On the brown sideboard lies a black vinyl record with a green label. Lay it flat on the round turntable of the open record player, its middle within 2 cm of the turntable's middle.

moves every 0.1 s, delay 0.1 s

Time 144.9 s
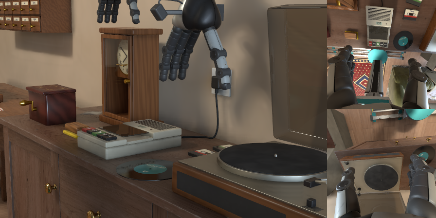C510 R517527487500600500440500580126t500425645i523574647m500574647r477574647e466466418 L471501605500600500560500420126t500576645i523426647m500426647r477426647e401463645

hold
B500503500
B500512500
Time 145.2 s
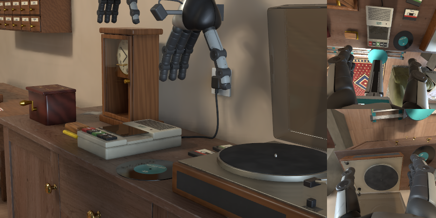C510 R517527487500600500440500580126t500425645i523574647m500574647r477574647e466466418 L471501605500600500560500420126t500576645i523426647m500426647r477426647e401463645

B500524500
B500536500
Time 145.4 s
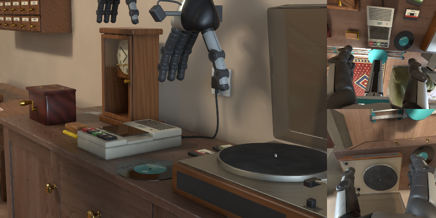C510 R516528489500600501440499580126t500425645i523574647m500574647r477574647e465466420 L470501606500600500560501420126t500576645i523426647m500426647r477426647e400463646

B500545500
B500553500
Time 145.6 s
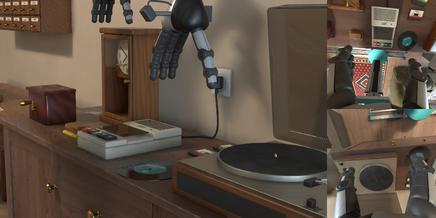C510 R509527498500600500440500580126t500425645i523574647m500574647r477574647e457466430 L463501616500600500560500420126t500576645i523426647m500426647r477426647e393463656

B500559500
B500563500
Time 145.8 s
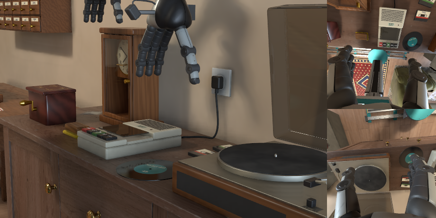C510 R503527506500600500440500580126t500425645i523574647m500574647r477574647e453466435 L457501624500600500560500420126t500576645i523426647m500426647r477426647e389463661

B500565500
B500564500
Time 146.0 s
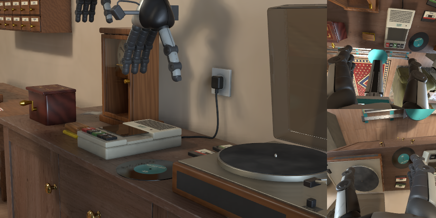C510 R492527520500600500440500580126t500425645i523574647m500574647r477574647e441466451 L446501638500600500560500420126t500576645i523426647m500426647r477426647e376463678

B500561500
B500555500
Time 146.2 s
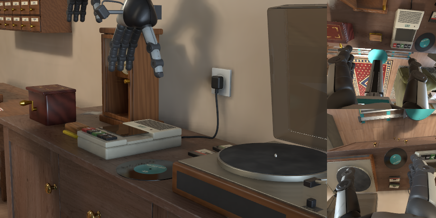C510 R484527532500600500440500580126t500425645i523574647m500574647r477574647e433466462 L438501650500600500560500420126t500576645i523426647m500426647r477426647e368463689

B500548500
B500539500
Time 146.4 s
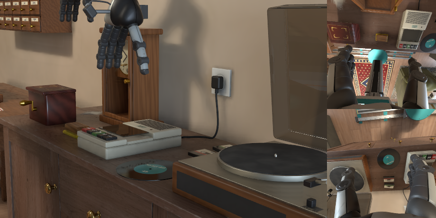C510 R479526539500600500440500580126t500425645i523574647m500574647r477574647e429466467 L432501657500600500560500420126t500576645i523426647m500426647r477426647e365463694

B500529500
B500518500
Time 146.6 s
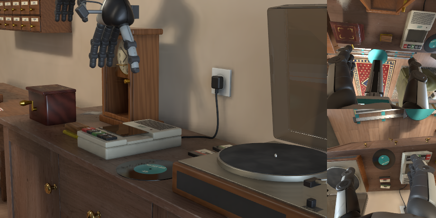C510 R473526546500600500440500580126t500425645i523574647m500574647r477574647e422466477 L427501664500600500560500420126t500576645i523426647m500426647r477426647e357463704

hold
hold
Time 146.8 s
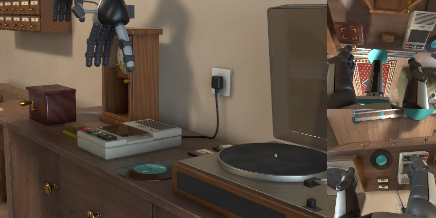C510 R472526548500600500440500580126t500425645i523574647m500574647r477574647e421466478 L426501666500600500560500420126t500576645i523426647m500426647r477426647e356463705

B500500500
R501501500500504500500t500506500i500494500m500494500r500494500
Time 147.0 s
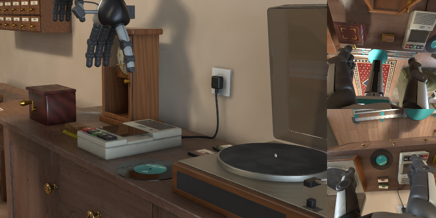C510 R473527547500600500440500580126t500425645i523574647m500574647r477574647e421466478 L427501664500600500560500420126t500576645i523426647m500426647r477426647e356463705

R499500504500508500500t500511500i500489500m500489500r500489500
R500502505500513500500t500511500i500489500m500489500r500489500
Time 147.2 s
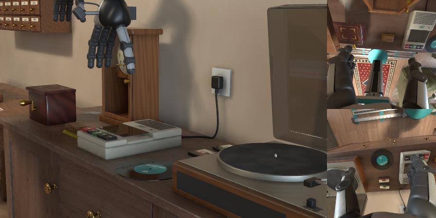C510 R472527548500600500445500583121t500430646i523568647m500568647r477568647e421465479 L426501665500600500560500420126t500576645i523426647m500426647r477426647e356463705

R502505503500517500500t500510499i500489499m500489499r500489499
R503507502500518500500t500507499i500489499m500489499r500489499
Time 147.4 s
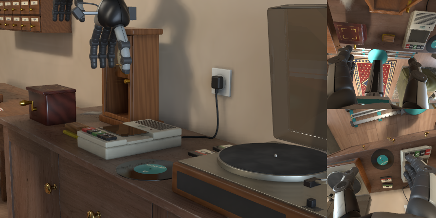C510 R472528549500600500453500588110t500435646i523563647m500563647r477563647e421465479 L426501666500600500560500420126t500576645i523426647m500426647r477426647e356463705

R503507503500518500500t500506500i500489500m500489500r500489500
R501507504499518500500t500506500i500488500m500488500r500488500
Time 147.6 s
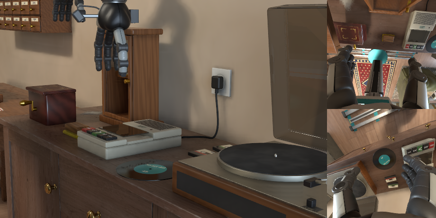C510 R473529549500600500465500594099t500439645i523556646m500556646r477556646e422464480 L426501665500600500560500420126t500576645i523426647m500426647r477426647e356463705

R501508505500518500500t500507500i500487500m500487500r500487500
R501509504500518500500t500508500i500488500m500488500r500488500
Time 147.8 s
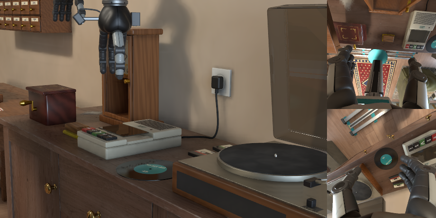C510 R473531550500600499479501598090t500442645i523549647m500549647r477549647e423462481 L426501665500600500560500420126t500576645i523426647m500426647r477426647e356463705

R502511503500518500500t500509500i500488500m500488500r500488500
R502512503500517500500t500510499i500488500m500488500r500488500
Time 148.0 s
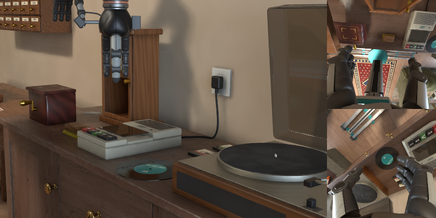C510 R474534551499600499496501600076t500447645i523541647m500541647r477541647e424462483 L426501665500600500560500420126t500576645i523426647m500426647r477426647e356463705

R502513503500517500500t500510500i500488500m500488500r500488500
R501514504500518500500t500511500i500495500m500495500r500495500
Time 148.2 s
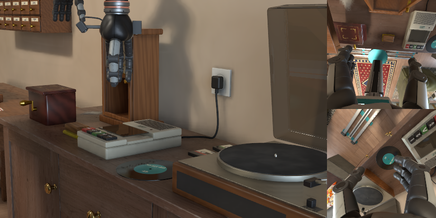C510 R474536551499600499506501600067t500451645i523535647m500535647r477535647e424461483 L426501665500600500560500420126t500576645i523426647m500426647r477426647e356463705

R501514504500518500500t500510500i500495500m500495500r500495500
R501515503500518500500t500511500i500497500m500497500r500497500
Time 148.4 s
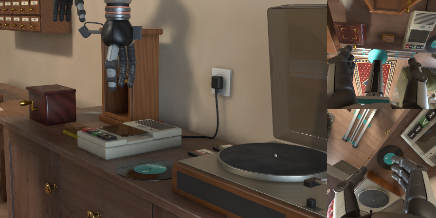C510 R474539552499600499520501598057t500456645i523531647m500531647r477531647e425461485 L426501665500600500560500420126t500576645i523426647m500426647r477426647e356463705

R501517502500518500500t500512500
R502518502500518499500t500502500
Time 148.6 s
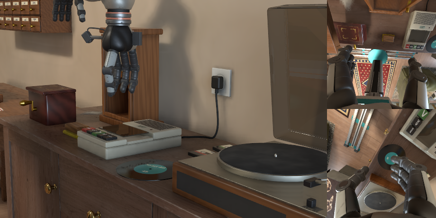C510 R474543553499600499533501594050t500462645i523529647m500529647r477529647e427461486 L426501665500600500560500420126t500576645i523426647m500426647r477426647e356463705

R501519503500518499500t500510498i500493499m500493499r500493499
R501520503500518500500t500504500i500499500m500499500r500499500
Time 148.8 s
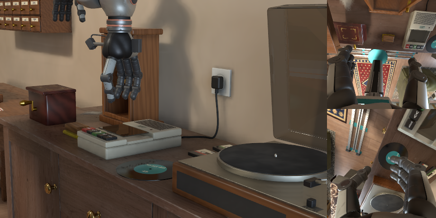C510 R475547553499600499546502589046t500465645i523529647m500529647r477529647e428461487 L426501665500600500560500420126t500576645i523426647m500426647r477426647e356463705

R501520502500518500500t500507498i500497499m500497499r500497499
R501521502501518500500t500514497i500495499m500495499r500495499
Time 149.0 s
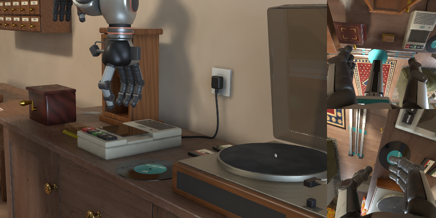C510 R475552554499600499561502579039t500470645i523526646m500526646r477526646e430461490 L426501665500600500560500420126t500576645i523426647m500426647r477426647e356463705

R501523502501518500500t500501500i500502500m500502500r500502500
R501524501500518500500
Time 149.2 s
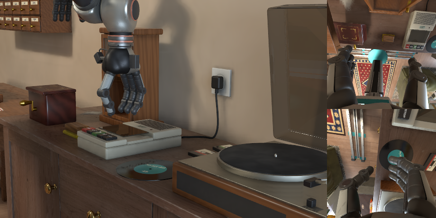C510 R475556554498600499569502573031t500475643i523524646m500524646r477524646e431462490 L426501665500600500560500420126t500576645i523426647m500426647r477426647e356463705

R501524501500518500500
R500525502500517499500
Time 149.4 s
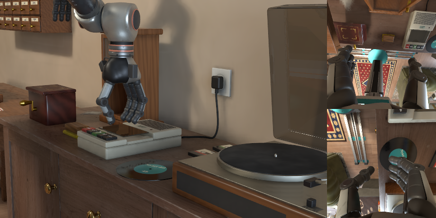C510 R475561555498600499578502562036t500473644i523526646m500526646r477526646e433463492 L426501665500600500560500420126t500576645i523426647m500426647r477426647e356463705

R500526502500517499500
R500527501500518500500
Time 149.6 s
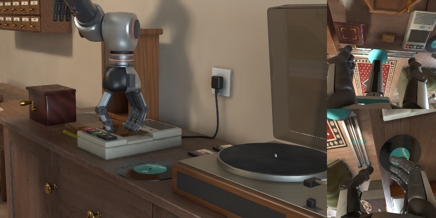C510 R475569555498600499587502548038t500471644i523528646m500528646r477527646e436464495 L426501665500600500560500420126t500576645i523426647m500426647r477426647e356463705

R501528501500518500500
R501528501500513500500
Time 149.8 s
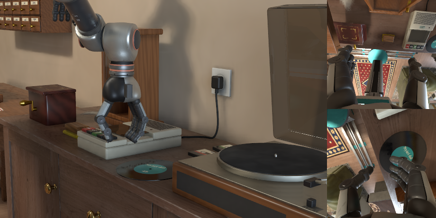C510 R476575555498600499593502536039t500471644i523528646m500528646r477528646e438466498 L426501665500600500560500420126t500576645i523426647m500426647r477426647e356463705

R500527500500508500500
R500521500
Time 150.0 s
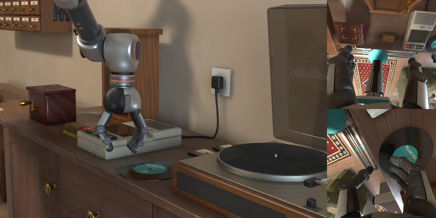C510 R476579555497600499595503531039t500471644i523528646m500528646r477528646e439467500 L426501665500600500560500420126t500576645i523426647m500426647r477426647e356463705

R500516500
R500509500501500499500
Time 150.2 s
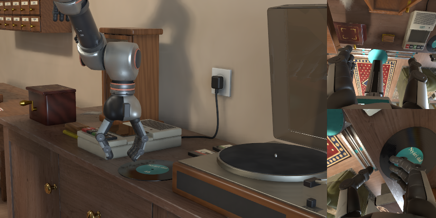C510 R476584556497600499596503529039t500471644i523528646m500528646r477528646e441468502 L426501665500600500560500420126t500576645i523426647m500426647r477426647e356463705

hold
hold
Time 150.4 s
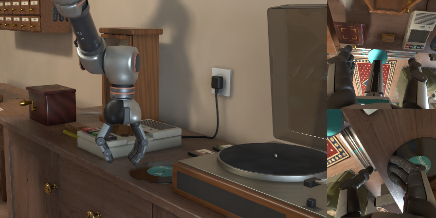C510 R476585555498600500596502529039t500471644i523528646m500528646r477528646e442469503 L426501665500600500560500420126t500576645i523426647m500426647r477426647e356463705

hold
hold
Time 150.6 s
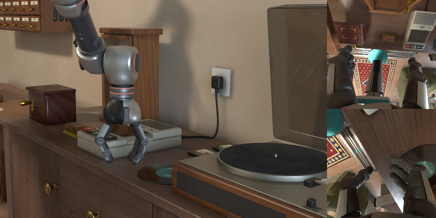C510 R476585555498600500596502529039t500471644i523528646m500528646r477528646e442469502 L426501665500600500560500420126t500576645i523426647m500426647r477426647e356463705

hold
R506500497
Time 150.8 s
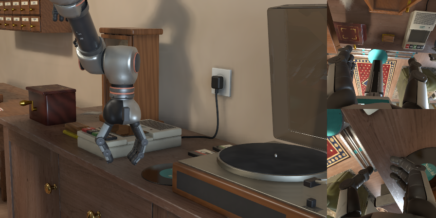C510 R476585555498600500596502529039t500471644i523528646m500528646r477528646e442469502 L426501665500600500560500420126t500576645i523426647m500426647r477426647e356463705

R513500493
R519500490
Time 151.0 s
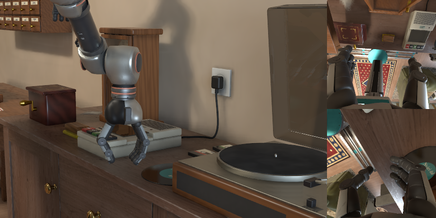C510 R478585554498600500596502529039t500471644i523528646m500528646r477528646e442470502 L426501665500600500560500420126t500576645i523426647m500426647r477426647e356463705

R523500488
R524500487
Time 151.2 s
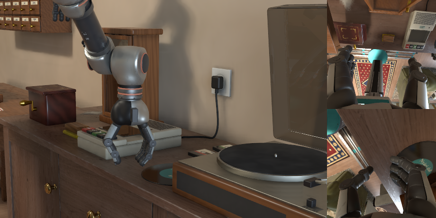C510 R482585552498600500596502529039t500471644i523528646m500528646r477528646e442470503 L426501665500600500560500420126t500576645i523426647m500426647r477426647e356463705

R523501488
R518501491
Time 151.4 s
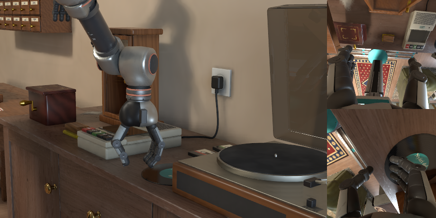C510 R487585549498600500596502529039t500471644i523528646m500528646r477528646e442471503 L426501665500600500560500420126t500576645i523426647m500426647r477426647e356463705

R513501493
hold
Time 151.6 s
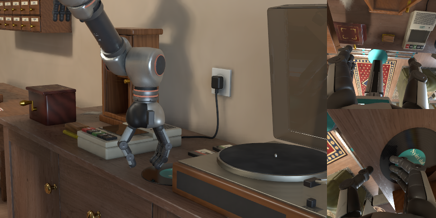C510 R491586548498600500596502529039t500471644i523528646m500528646r477528646e443471504 L426501665500600500560500420126t500576645i523426647m500426647r477426647e356463705

hold
R500500500
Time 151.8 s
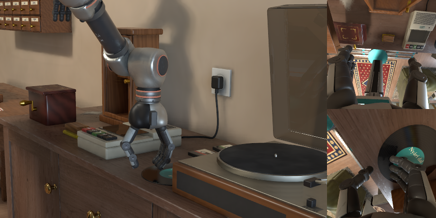C510 R492586547498600500596502529039t500471644i523528646m500528646r477528646e443472504 L426501665500600500560500420126t500576645i523426647m500426647r477426647e356463705

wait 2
R501502500
R501505500499500500500
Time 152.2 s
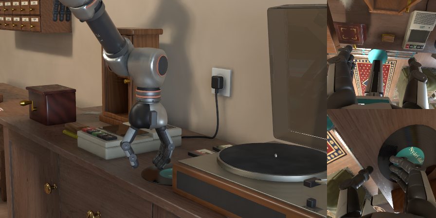C510 R492586547498600500596502529039t500471644i523528646m500528646r477528646e443472505 L426501665500600500560500420126t500576645i523426647m500426647r477426647e356463705

R501506500
R500506500
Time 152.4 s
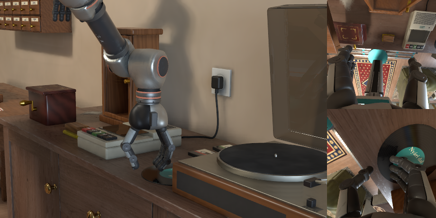C510 R492587547498600499596502529039t500471644i523528646m500528646r477528646e444472505 L426501665500600500560500420126t500576645i523426647m500426647r477426647e356463705

R500505500
R500505500
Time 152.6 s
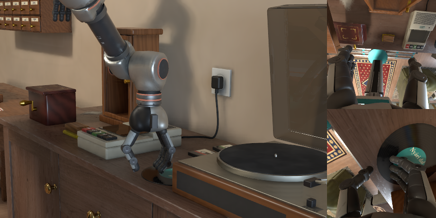C510 R492588547498600499596502529039t500471644i523528646m500528646r477528646e444472506 L426501665500600500560500420126t500576645i523426647m500426647r477426647e356463705

R500505500
R500505500
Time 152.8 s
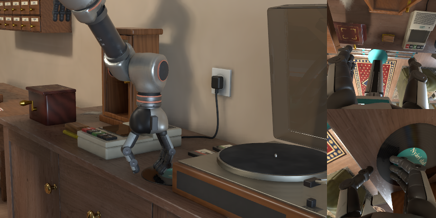C510 R492589547498600499596502529039t500471644i523528646m500528646r477528646e445473507 L426501665500600500560500420126t500576645i523426647m500426647r477426647e356463705

R500504500500500499500
R500504500
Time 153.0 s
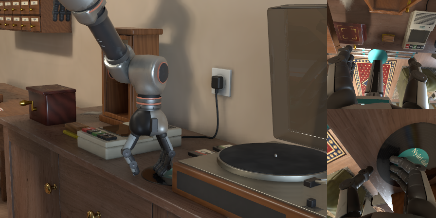C510 R492590547498600499596502529039t500471644i523527646m500527646r477528646e445473507 L426501665500600500560500420126t500576645i523426647m500426647r477426647e356463705

R500506500i500501501
R500500500m500501501
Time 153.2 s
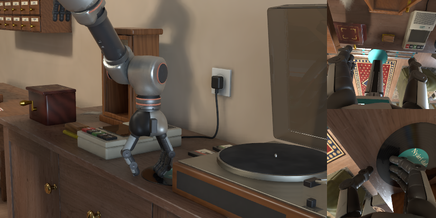C510 R492590547499600499596501529038t500471644i523527646m500527646r477527646e445473507 L426501665500600500560500420126t500576645i523426647m500426647r477426647e356463705

Rr500501501
hold
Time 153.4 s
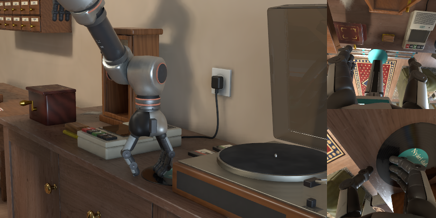C510 R492590547499600499596501529039t500471644i523528647m500528646r477528646e445473507 L426501665500600500560500420126t500576645i523426647m500426647r477426647e356463705

hold
hold
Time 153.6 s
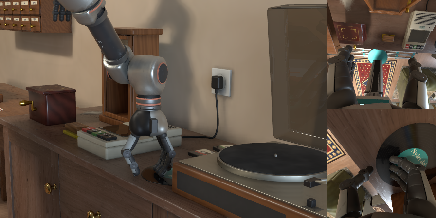C510 R492590547499600499596501529039t500471644i523527647m500528647r477528647e445473507 L426501665500600500560500420126t500576645i523426647m500426647r477426647e356463705

hold
hold
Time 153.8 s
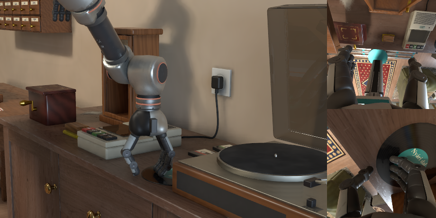C510 R492590547499600499596501529039t500471644i523528647m500528647r477528647e445473507 L426501665500600500560500420126t500576645i523426647m500426647r477426647e356463705

R497502497500499501500
R492502494
R485502488500500501500
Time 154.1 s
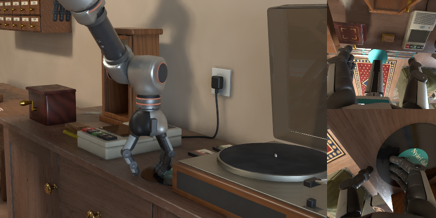C510 R491590547499600499596501530039t500471644i523528647m500528647r477528647e444473505 L426501665500600500560500420126t500576645i523426647m500426647r477426647e356463705

R480502483
R477502482m500499500
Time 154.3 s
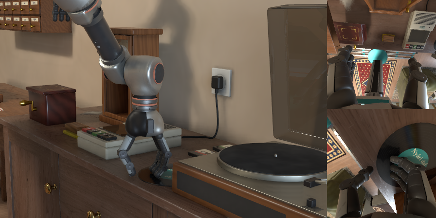C510 R489590545499600499596502530040t500471644i523528647m500528647r477528647e443473503 L426501665500600500560500420126t500576645i523426647m500426647r477426647e356463705

R477502483r500499500
R480503485501500497500
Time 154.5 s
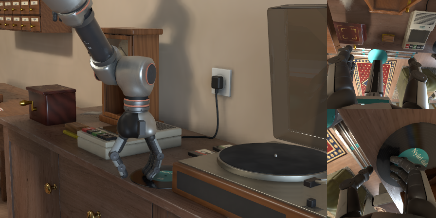C510 R483590540499600500596501529039t500471644i523528647m500528647r477528647e437475494 L426501665500600500560500420126t500576645i523426647m500426647r477426647e356463705

R484504488502500493500
R488505492503500489500e475515470
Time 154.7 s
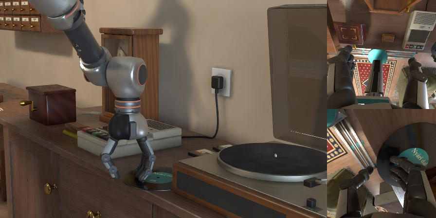C510 R479591537503600501596497529039t500471644i523528647m500528647r477528647e431479485 L426501665500600500560500420126t500576645i523426647m500426647r477426647e356463705

R492506496504500486500i500499500
R495505498504500484500
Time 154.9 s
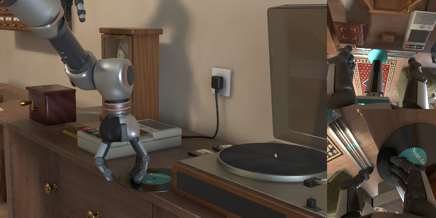C510 R478591536512599504595487529039t500471644i523528647m500528647r477528647e427480481 L426501665500600500560500420126t500576645i523426647m500426647r477426647e356463705

R496502499505500483500
R497500499506500483500
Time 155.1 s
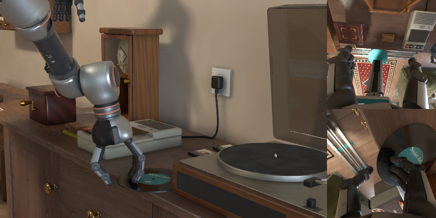C510 R477592535525597506592475528039t500471644i523528647m500528647r477527647e425477480 L426501665500600500560500420126t500576645i523426647m500426647r477426647e356463705

R497500499506500482500
R497502500506500482500
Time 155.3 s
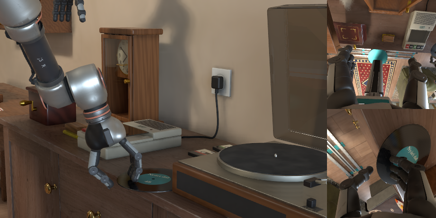C510 R477592535534594510590465527039t500471644i523527647m500527647r477527647e424477479 L426501665500600500560500420126t500576645i523426647m500426647r477426647e356463705

R497503501506500482500t500501501i500498500m500498500r500498500
R498504501506499482500t500501500m500499500
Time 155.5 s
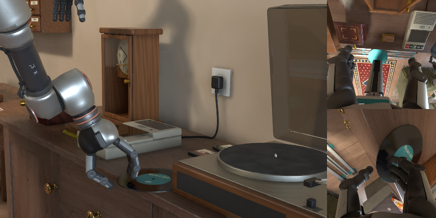C510 R476592535549586514582449525039t500471645i523527647m500527647r477527647e421481475 L426501665500600500560500420126t500576645i523426647m500426647r477426647e356463705

R498504500506499481500t500508498i500495499m500495499r500495499
R498505500506500481500t500503500i500496500m500496500r500496500
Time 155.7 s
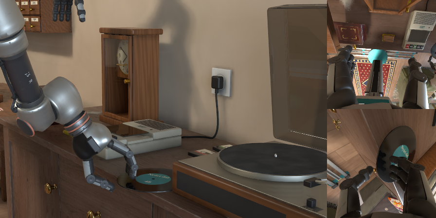C510 R476592535557580517577440524037t500471645i523526647m500526647r477526647e420482475 L426501665500600500560500420126t500576645i523426647m500426647r477426647e356463705

R498505500506500482500t500504500i500495500m500495500r500495500
R499504500506499482500t500503501i500496500m500496500r500496500
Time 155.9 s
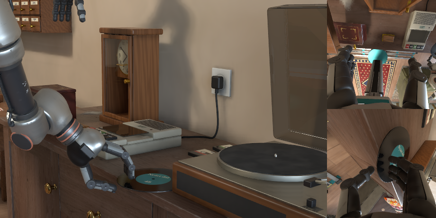C510 R476593535568570520567429521031t500475644i523524646m500524646r477524646e420486474 L426501665500600500560500420126t500576645i523426647m500426647r477426647e356463705

R499503500506499482500t500505501i500495500m500495500r500495500
R499503501506500482500i500495500m500495500r500495500
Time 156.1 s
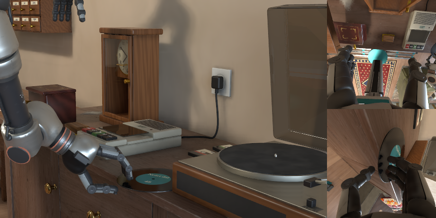C510 R476594535579557524554418517027t500476645i523521647m500521647r477521647e420494474 L426501665500600500560500420126t500576645i523426647m500426647r477426647e356463705

R498504500505500482500t500506500i500495500m500495500r500495500
R499503500505500481500t500505500i500495500m500495500r500495500
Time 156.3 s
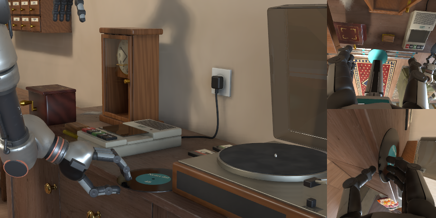C510 R476594536586545526543410513022t500479645i523518647m500518647r477518647e420500475 L426501665500600500560500420126t500576645i523426647m500426647r477426647e356463705

R499503500505500481500t500505500i500495500m500495500r500495500
R499503500506500482500t500505500i500495500m500495500r500495500
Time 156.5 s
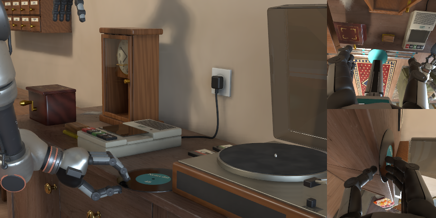C510 R476594535590534528533406510017t500481645i523516647m500516647r477516647e419504475 L426501665500600500560500420126t500576645i523426647m500426647r477426647e356463705

R499503500506500482500t500505500i500495500m500495500r500495500
R500502500503500488500t500505500i500495500m500495500r500495500
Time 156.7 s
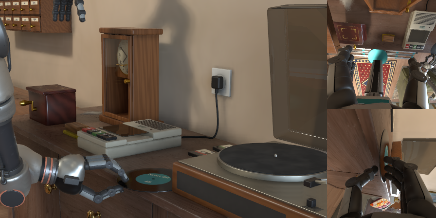C510 R475595535593521529520402506012t500484645i523513647m500514647r477513647e418511476 L426501665500600500560500420126t500576645i523426647m500426647r477426647e356463705

Rt500505500i500495500m500495500r500495500
R500500500500501499500t500505500i500495500m500495500r500495500
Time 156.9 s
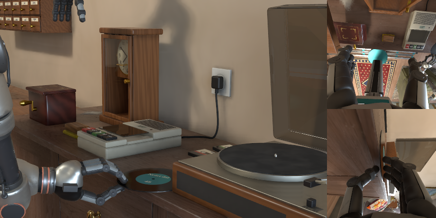C510 R475595535595510530510401503007t500486645i523511647m500511647r477510647e417516477 L426501665500600500560500420126t500576645i523426647m500426647r477426647e356463705

Rt500505500i500495500m500495500r500495500
R500500500500500500500t500505500m500496500
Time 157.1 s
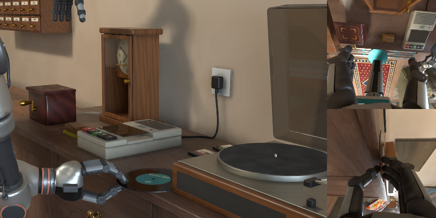C510 R475595535595509529509400503002t500489645i523508647m500508647r477508647e417517477 L426501665500600500560500420126t500576645i523426647m500426647r477426647e356463705

Rt500508496i500496498m500496498r500496498
Rt500517490i500491495m500492495r500491495
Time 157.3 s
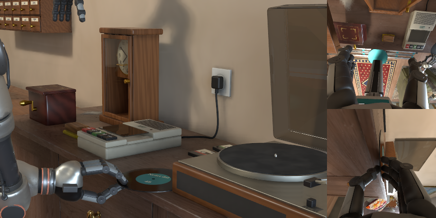C510 R475595535595509529509400503000t500490646i523507647m500507647r477507647e417517477 L426501665500600500560500420126t500576645i523426647m500426647r477426647e356463705

Rt500524485i500487493m500487493r500487493
hold
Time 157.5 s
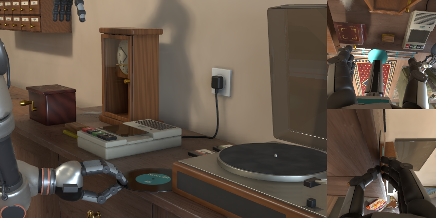C510 R476595535595509529509400503000t500491644i523506646m500506646r477506646e417517477 L426501665500600500560500420126t500576645i523426647m500426647r477426647e356463705

R500494500i500487494r500487494
R500487500
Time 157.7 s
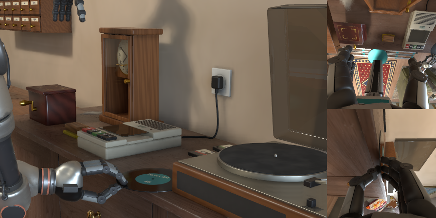C510 R475595535595509529509400503000t500492644i523506646m500506646r477506646e417517477 L426501665500600500560500420126t500576645i523426647m500426647r477426647e356463705

R501478500
R502470500500501500500
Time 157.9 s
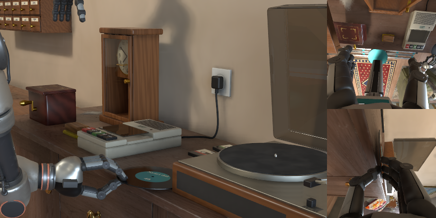C510 R476589535595509529509400503000t500492644i523506646m500506646r477506646e418512476 L426501665500600500560500420126t500576645i523426647m500426647r477426647e356463705

R503462501
R505456501
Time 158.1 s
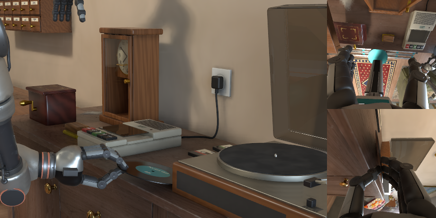C510 R476581536595510528509400503000t500492644i523506646m500506646r477506646e419505475 L426501665500600500560500420126t500576645i523426647m500426647r477426647e356463705

R510453500500500500500
R514453500
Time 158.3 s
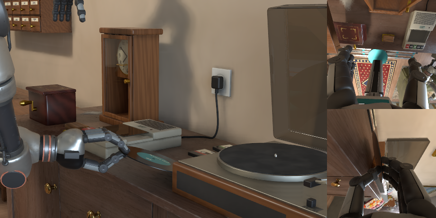C510 R477574536595510528510401503000t500492644i523506646m500506646r477506646e419500475 L426501665500600500560500420126t500576645i523426647m500426647r477426647e356463705

R519456499500502500500
R525461496500504500500
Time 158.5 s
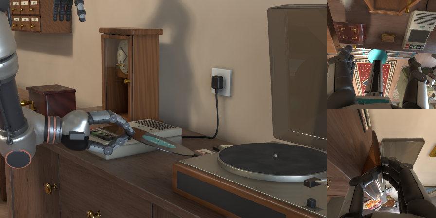C510 R482561535596511527510401503000t500492644i523506646m500506646r477506647e420486474 L426501665500600500560500420126t500576645i523426647m500426647r477426647e356463705

R532466493500504500500
R537472491500505500500t500521488i500486493m500487494r500486493
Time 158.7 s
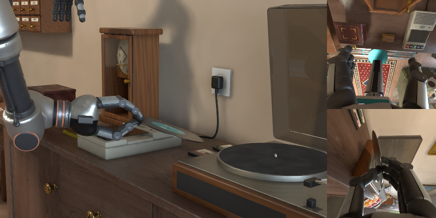C510 R489554534596511524511401503000t500492644i523506646m500506646r477506647e420479474 L426501665500600500560500420126t500576645i523426647m500426647r477426647e356463705

R540479488500506500500
R542486486500507501500
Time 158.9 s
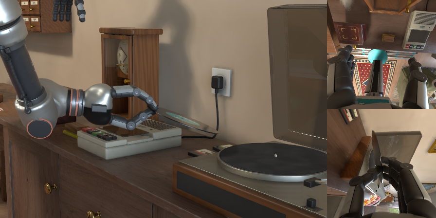C510 R496550532597511521511401502000t500492644i523506646m500506646r477506646e419477475 L426501665500600500560500420126t500576645i523426647m500426647r477426647e356463705

R544491485500507501500
R545495484500506500500
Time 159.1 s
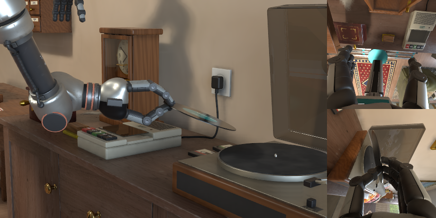C510 R508547528598512514512401502000t500492644i523506646m500506646r477506646e419477475 L426501665500600500560500420126t500576645i523426647m500426647r477426647e356463705

R545499483500506500500
R544502482500506501500
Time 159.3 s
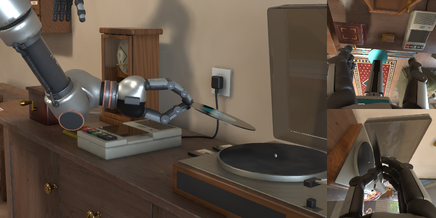C510 R515546526599512511512401501000t500492644i523506646m500506646r477506646e420478475 L426501665500600500560500420126t500576645i523426647m500426647r477426647e356463705

R544504482500505501500
R543506482500505501500
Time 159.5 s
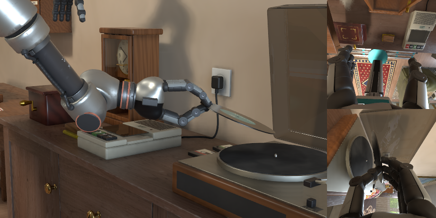C510 R527547521599512507512401501000t500492644i523506646m500506646r477506646e421486475 L426501665500600500560500420126t500576645i523426647m500426647r477426647e356463705

R538508484500504501500
R532510486500503501500
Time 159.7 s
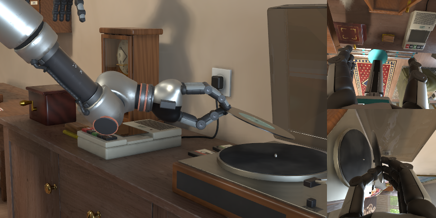C510 R536548517599513504513401500000t500492644i523506646m500506646r477506646e422492476 L426501665500600500560500420126t500576645i523426647m500426647r477426647e356463705

R524511490
R515511493
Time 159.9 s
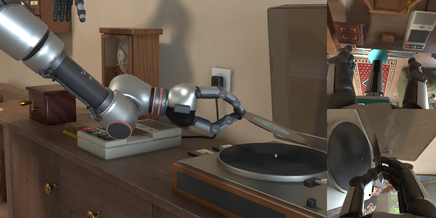C510 R542550515599514502514401500000t500492644i523506646m500506646r477506646e423498477 L426501665500600500560500420126t500576645i523426647m500426647r477426647e356463705

R507508497500501500500
R502503499t500520489m500486494
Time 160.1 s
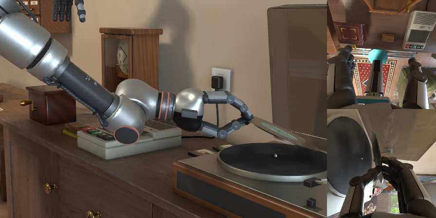C510 R544552514599514502514401500000t500492644i523506646m500506646r477506646e424500478 L426501665500600500560500420126t500576645i523426647m500426647r477426647e356463705

hold
hold
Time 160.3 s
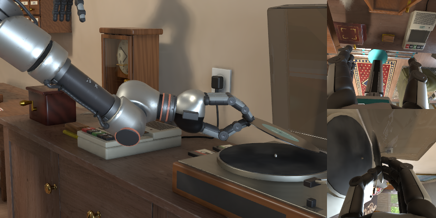C510 R544552514599514501514401500000t500492644i523506646m500506646r477506646e424501478 L426501665500600500560500420126t500576645i523426647m500426647r477426647e356463705

R500505501499500500500
R501510502499500501500
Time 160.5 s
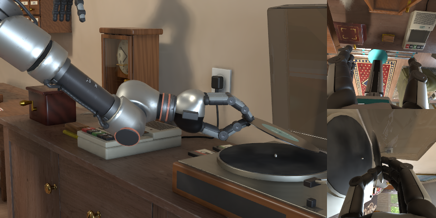C510 R544553514599514501514401500000t500492644i523506646m500506647r477506646e424502478 L426501665500600500560500420126t500576645i523426647m500426647r477426647e356463705

R501513502499500504500
R501514501500500507500
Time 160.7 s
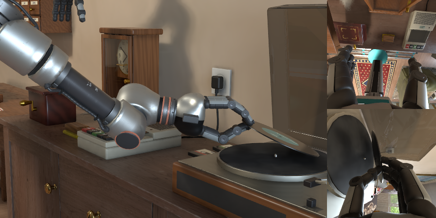C510 R544556514599516501516401501000t500492644i523506646m500506647r477506646e424503479 L426501665500600500560500420126t500576645i523426647m500426647r477426647e356463705

R500512500500500511500
R498509500500500516500
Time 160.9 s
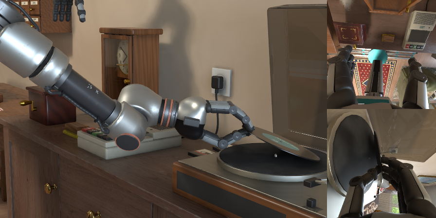C510 R544558515598521501521402501000t500492644i523506646m500506646r477506646e424504479 L426501665500600500560500420126t500576645i523426647m500426647r477426647e356463705

R498508500500500518500
R498508500500500518500
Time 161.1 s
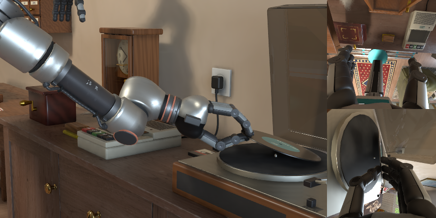C510 R544561514593537501537407501000t500491644i523506646m500506646r477506646e424501478 L426501665500600500560500420126t500576645i523426647m500426647r477426647e356463705

R498509500499500518500
R498509500499501518500
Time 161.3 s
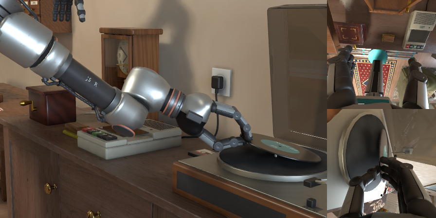C510 R543563514588548501548412502000t500491645i523506646m500506646r477506646e424499478 L426501665500600500560500420126t500576645i523426647m500426647r477426647e356463705

R499509500500501518500
R498510500500500517500
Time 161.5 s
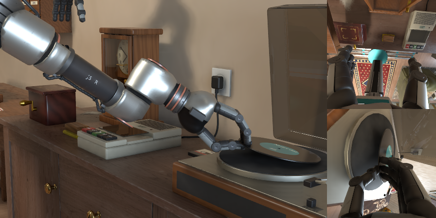C510 R543565514581559501559419501000t500489645i523505646m500505646r477505646e425499479 L426501665500600500560500420126t500576645i523426647m500426647r477426647e356463705

R497508501500500512500t500524487i500488495m500488495r500488495
hold
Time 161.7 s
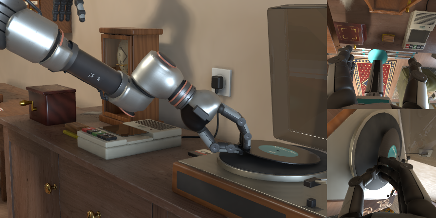C510 R543566515576565501565424502000t500487646i523505646m500505646r477505646e426499480 L426501665500600500560500420126t500576645i523426647m500426647r477426647e356463705

Rt500527485i500489495m500489495r500489495
hold
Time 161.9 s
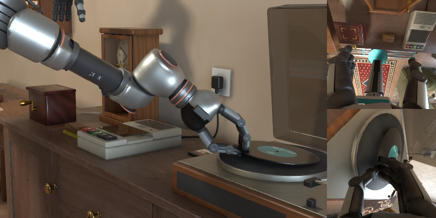C510 R542566515575566501566425502001t500487647i523505646m500506646r477505646e426500480 L426501665500600500560500420126t500576645i523426647m500426647r477426647e356463705

Rt500521489i500492496m500492496r500491496
R499502498t500508497i500497499m500497499r500497499
R497502498t500499500i500501500m500501500r500501500
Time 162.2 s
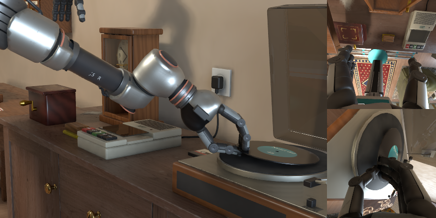C510 R542566515575566501566425501001t500487647i523506646m500506646r477506646e426500480 L426501665500600500560500420126t500576645i523426647m500426647r477426647e356463705

Rt500499500i500501500m500501500r500501500
R499500499t500498500i500502500m500502500r500502500
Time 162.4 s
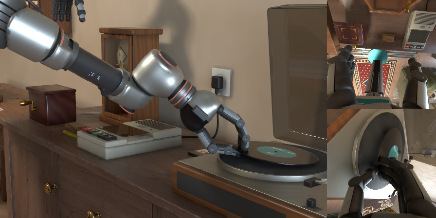C510 R542567515575566501566425501003t500486647i523507646m500507646r477507646e426499480 L426501665500600500560500420126t500576645i523426647m500426647r477426647e356463705

R500499499t500497500i500503500m500503500r500502500
R500498500t500494499i500506500m500507500r500506500
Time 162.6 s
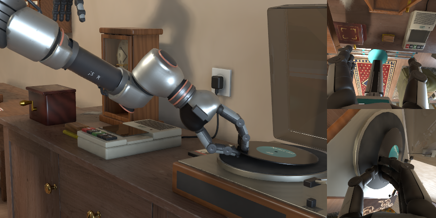C510 R541566514574567501567426501005t500485647i523508646m500508646r477508646e426499480 L426501665500600500560500420126t500576645i523426647m500426647r477426647e356463705

R500497500t500494498i500508500m500509500r500508500
R500497500t500496498i500506501m500506501
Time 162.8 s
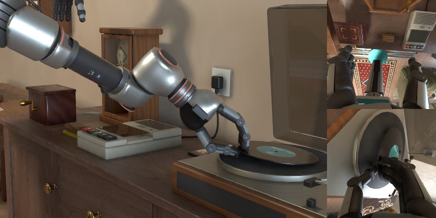C510 R541566514574567501567426501010t500483646i523510646m500511646r477510646e426499479 L426501665500600500560500420126t500576645i523426647m500426647r477426647e356463705

Rr500504501
R500499500t500501500
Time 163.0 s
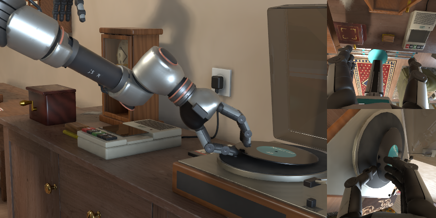C510 R541565514574567501567426501017t500480645i523515646m500515647r477515646e425498479 L426501665500600500560500420126t500576645i523426647m500426647r477426647e356463705

R497499500t500502500
R494499500
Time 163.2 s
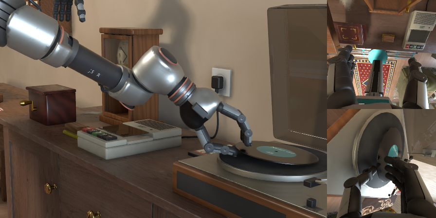C510 R541565514574567501567426501017t500481645i523515647m500515647r477516647e425498479 L426501665500600500560500420126t500576645i523426647m500426647r477426647e356463705

R489500500t500502500
R485499500t500498500i500503500m500503500r500503500
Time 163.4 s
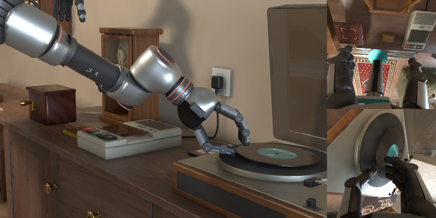C510 R539565514574567501567426501016t500482645i523515647m500515647r477516647e424496478 L426501665500600500560500420126t500576645i523426647m500426647r477426647e356463705

R482496499t500492500i500509500m500509500r500508500
R480493499t500486500i500514500m500514500r500514500
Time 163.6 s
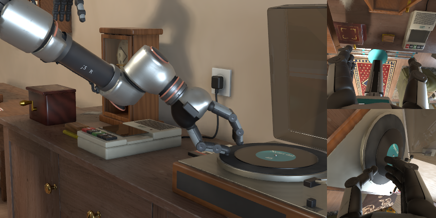C510 R536565514574567501567426501017t500481645i523516647m500516647r477517647e424494477 L426501665500600500560500420126t500576645i523426647m500426647r477426647e356463705

R476486500t500487500i500514500m500513500r500513500
R473478500
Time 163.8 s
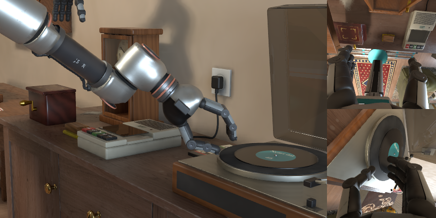C510 R531563514574567501567426501033t500474645i523524647m500524647r477524647e422489476 L426501665500600500560500420126t500576645i523426647m500426647r477426647e356463705

R474473500
R478471500
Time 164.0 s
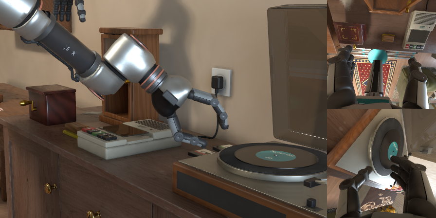C510 R524556514574567500567426501044t500468645i523531647m500530647r477530647e417478473 L426501665500600500560500420126t500576645i523426647m500426647r477426647e356463705

R485475499
R491482500
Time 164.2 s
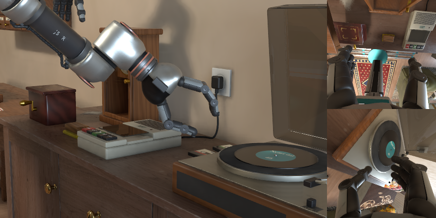C510 R520550514574567500567426501045t500467645i523531647m500531647r477531647e414472472 L426501665500600500560500420126t500576645i523426647m500426647r477426647e356463705

R496490500
hold
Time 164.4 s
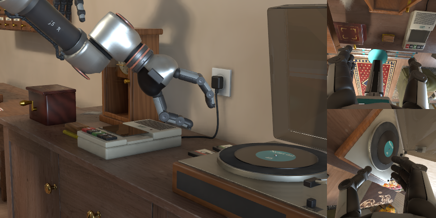C510 R519547514574567501567426501046t500467645i523531647m500531647r477531647e413469471 L426501665500600500560500420126t500576645i523426647m500426647r477426647e356463705

hold
hold
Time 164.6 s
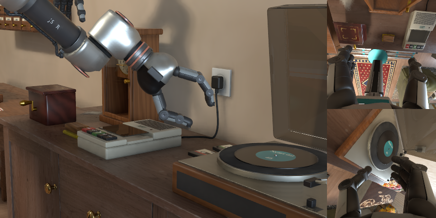C510 R519547514574567501567426501046t500467645i523531647m500531647r477531647e413469471 L426501665500600500560500420126t500576645i523426647m500426647r477426647e356463705

hold
hold
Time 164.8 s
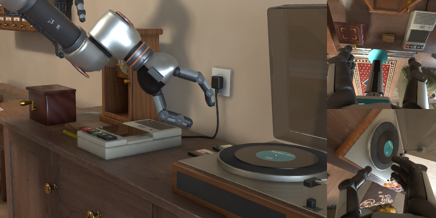C510 R519547514574567501567426501046t500467645i523531647m500531647r477531647e413469472 L426501665500600500560500420126t500576645i523426647m500426647r477426647e356463705

hold
hold
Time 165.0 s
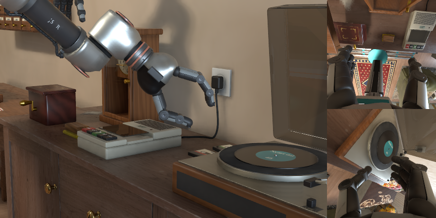C510 R519547514574567501567426501046t500467645i523531647m500531647r477531647e413469472 L426501665500600500560500420126t500576645i523426647m500426647r477426647e356463705

hold
hold
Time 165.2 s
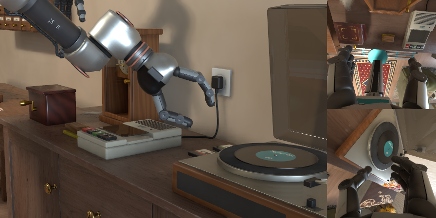C510 R519547514574567501567426501046t500467645i523531647m500531647r477531647e413469472 L426501665500600500560500420126t500576645i523426647m500426647r477426647e356463705

done
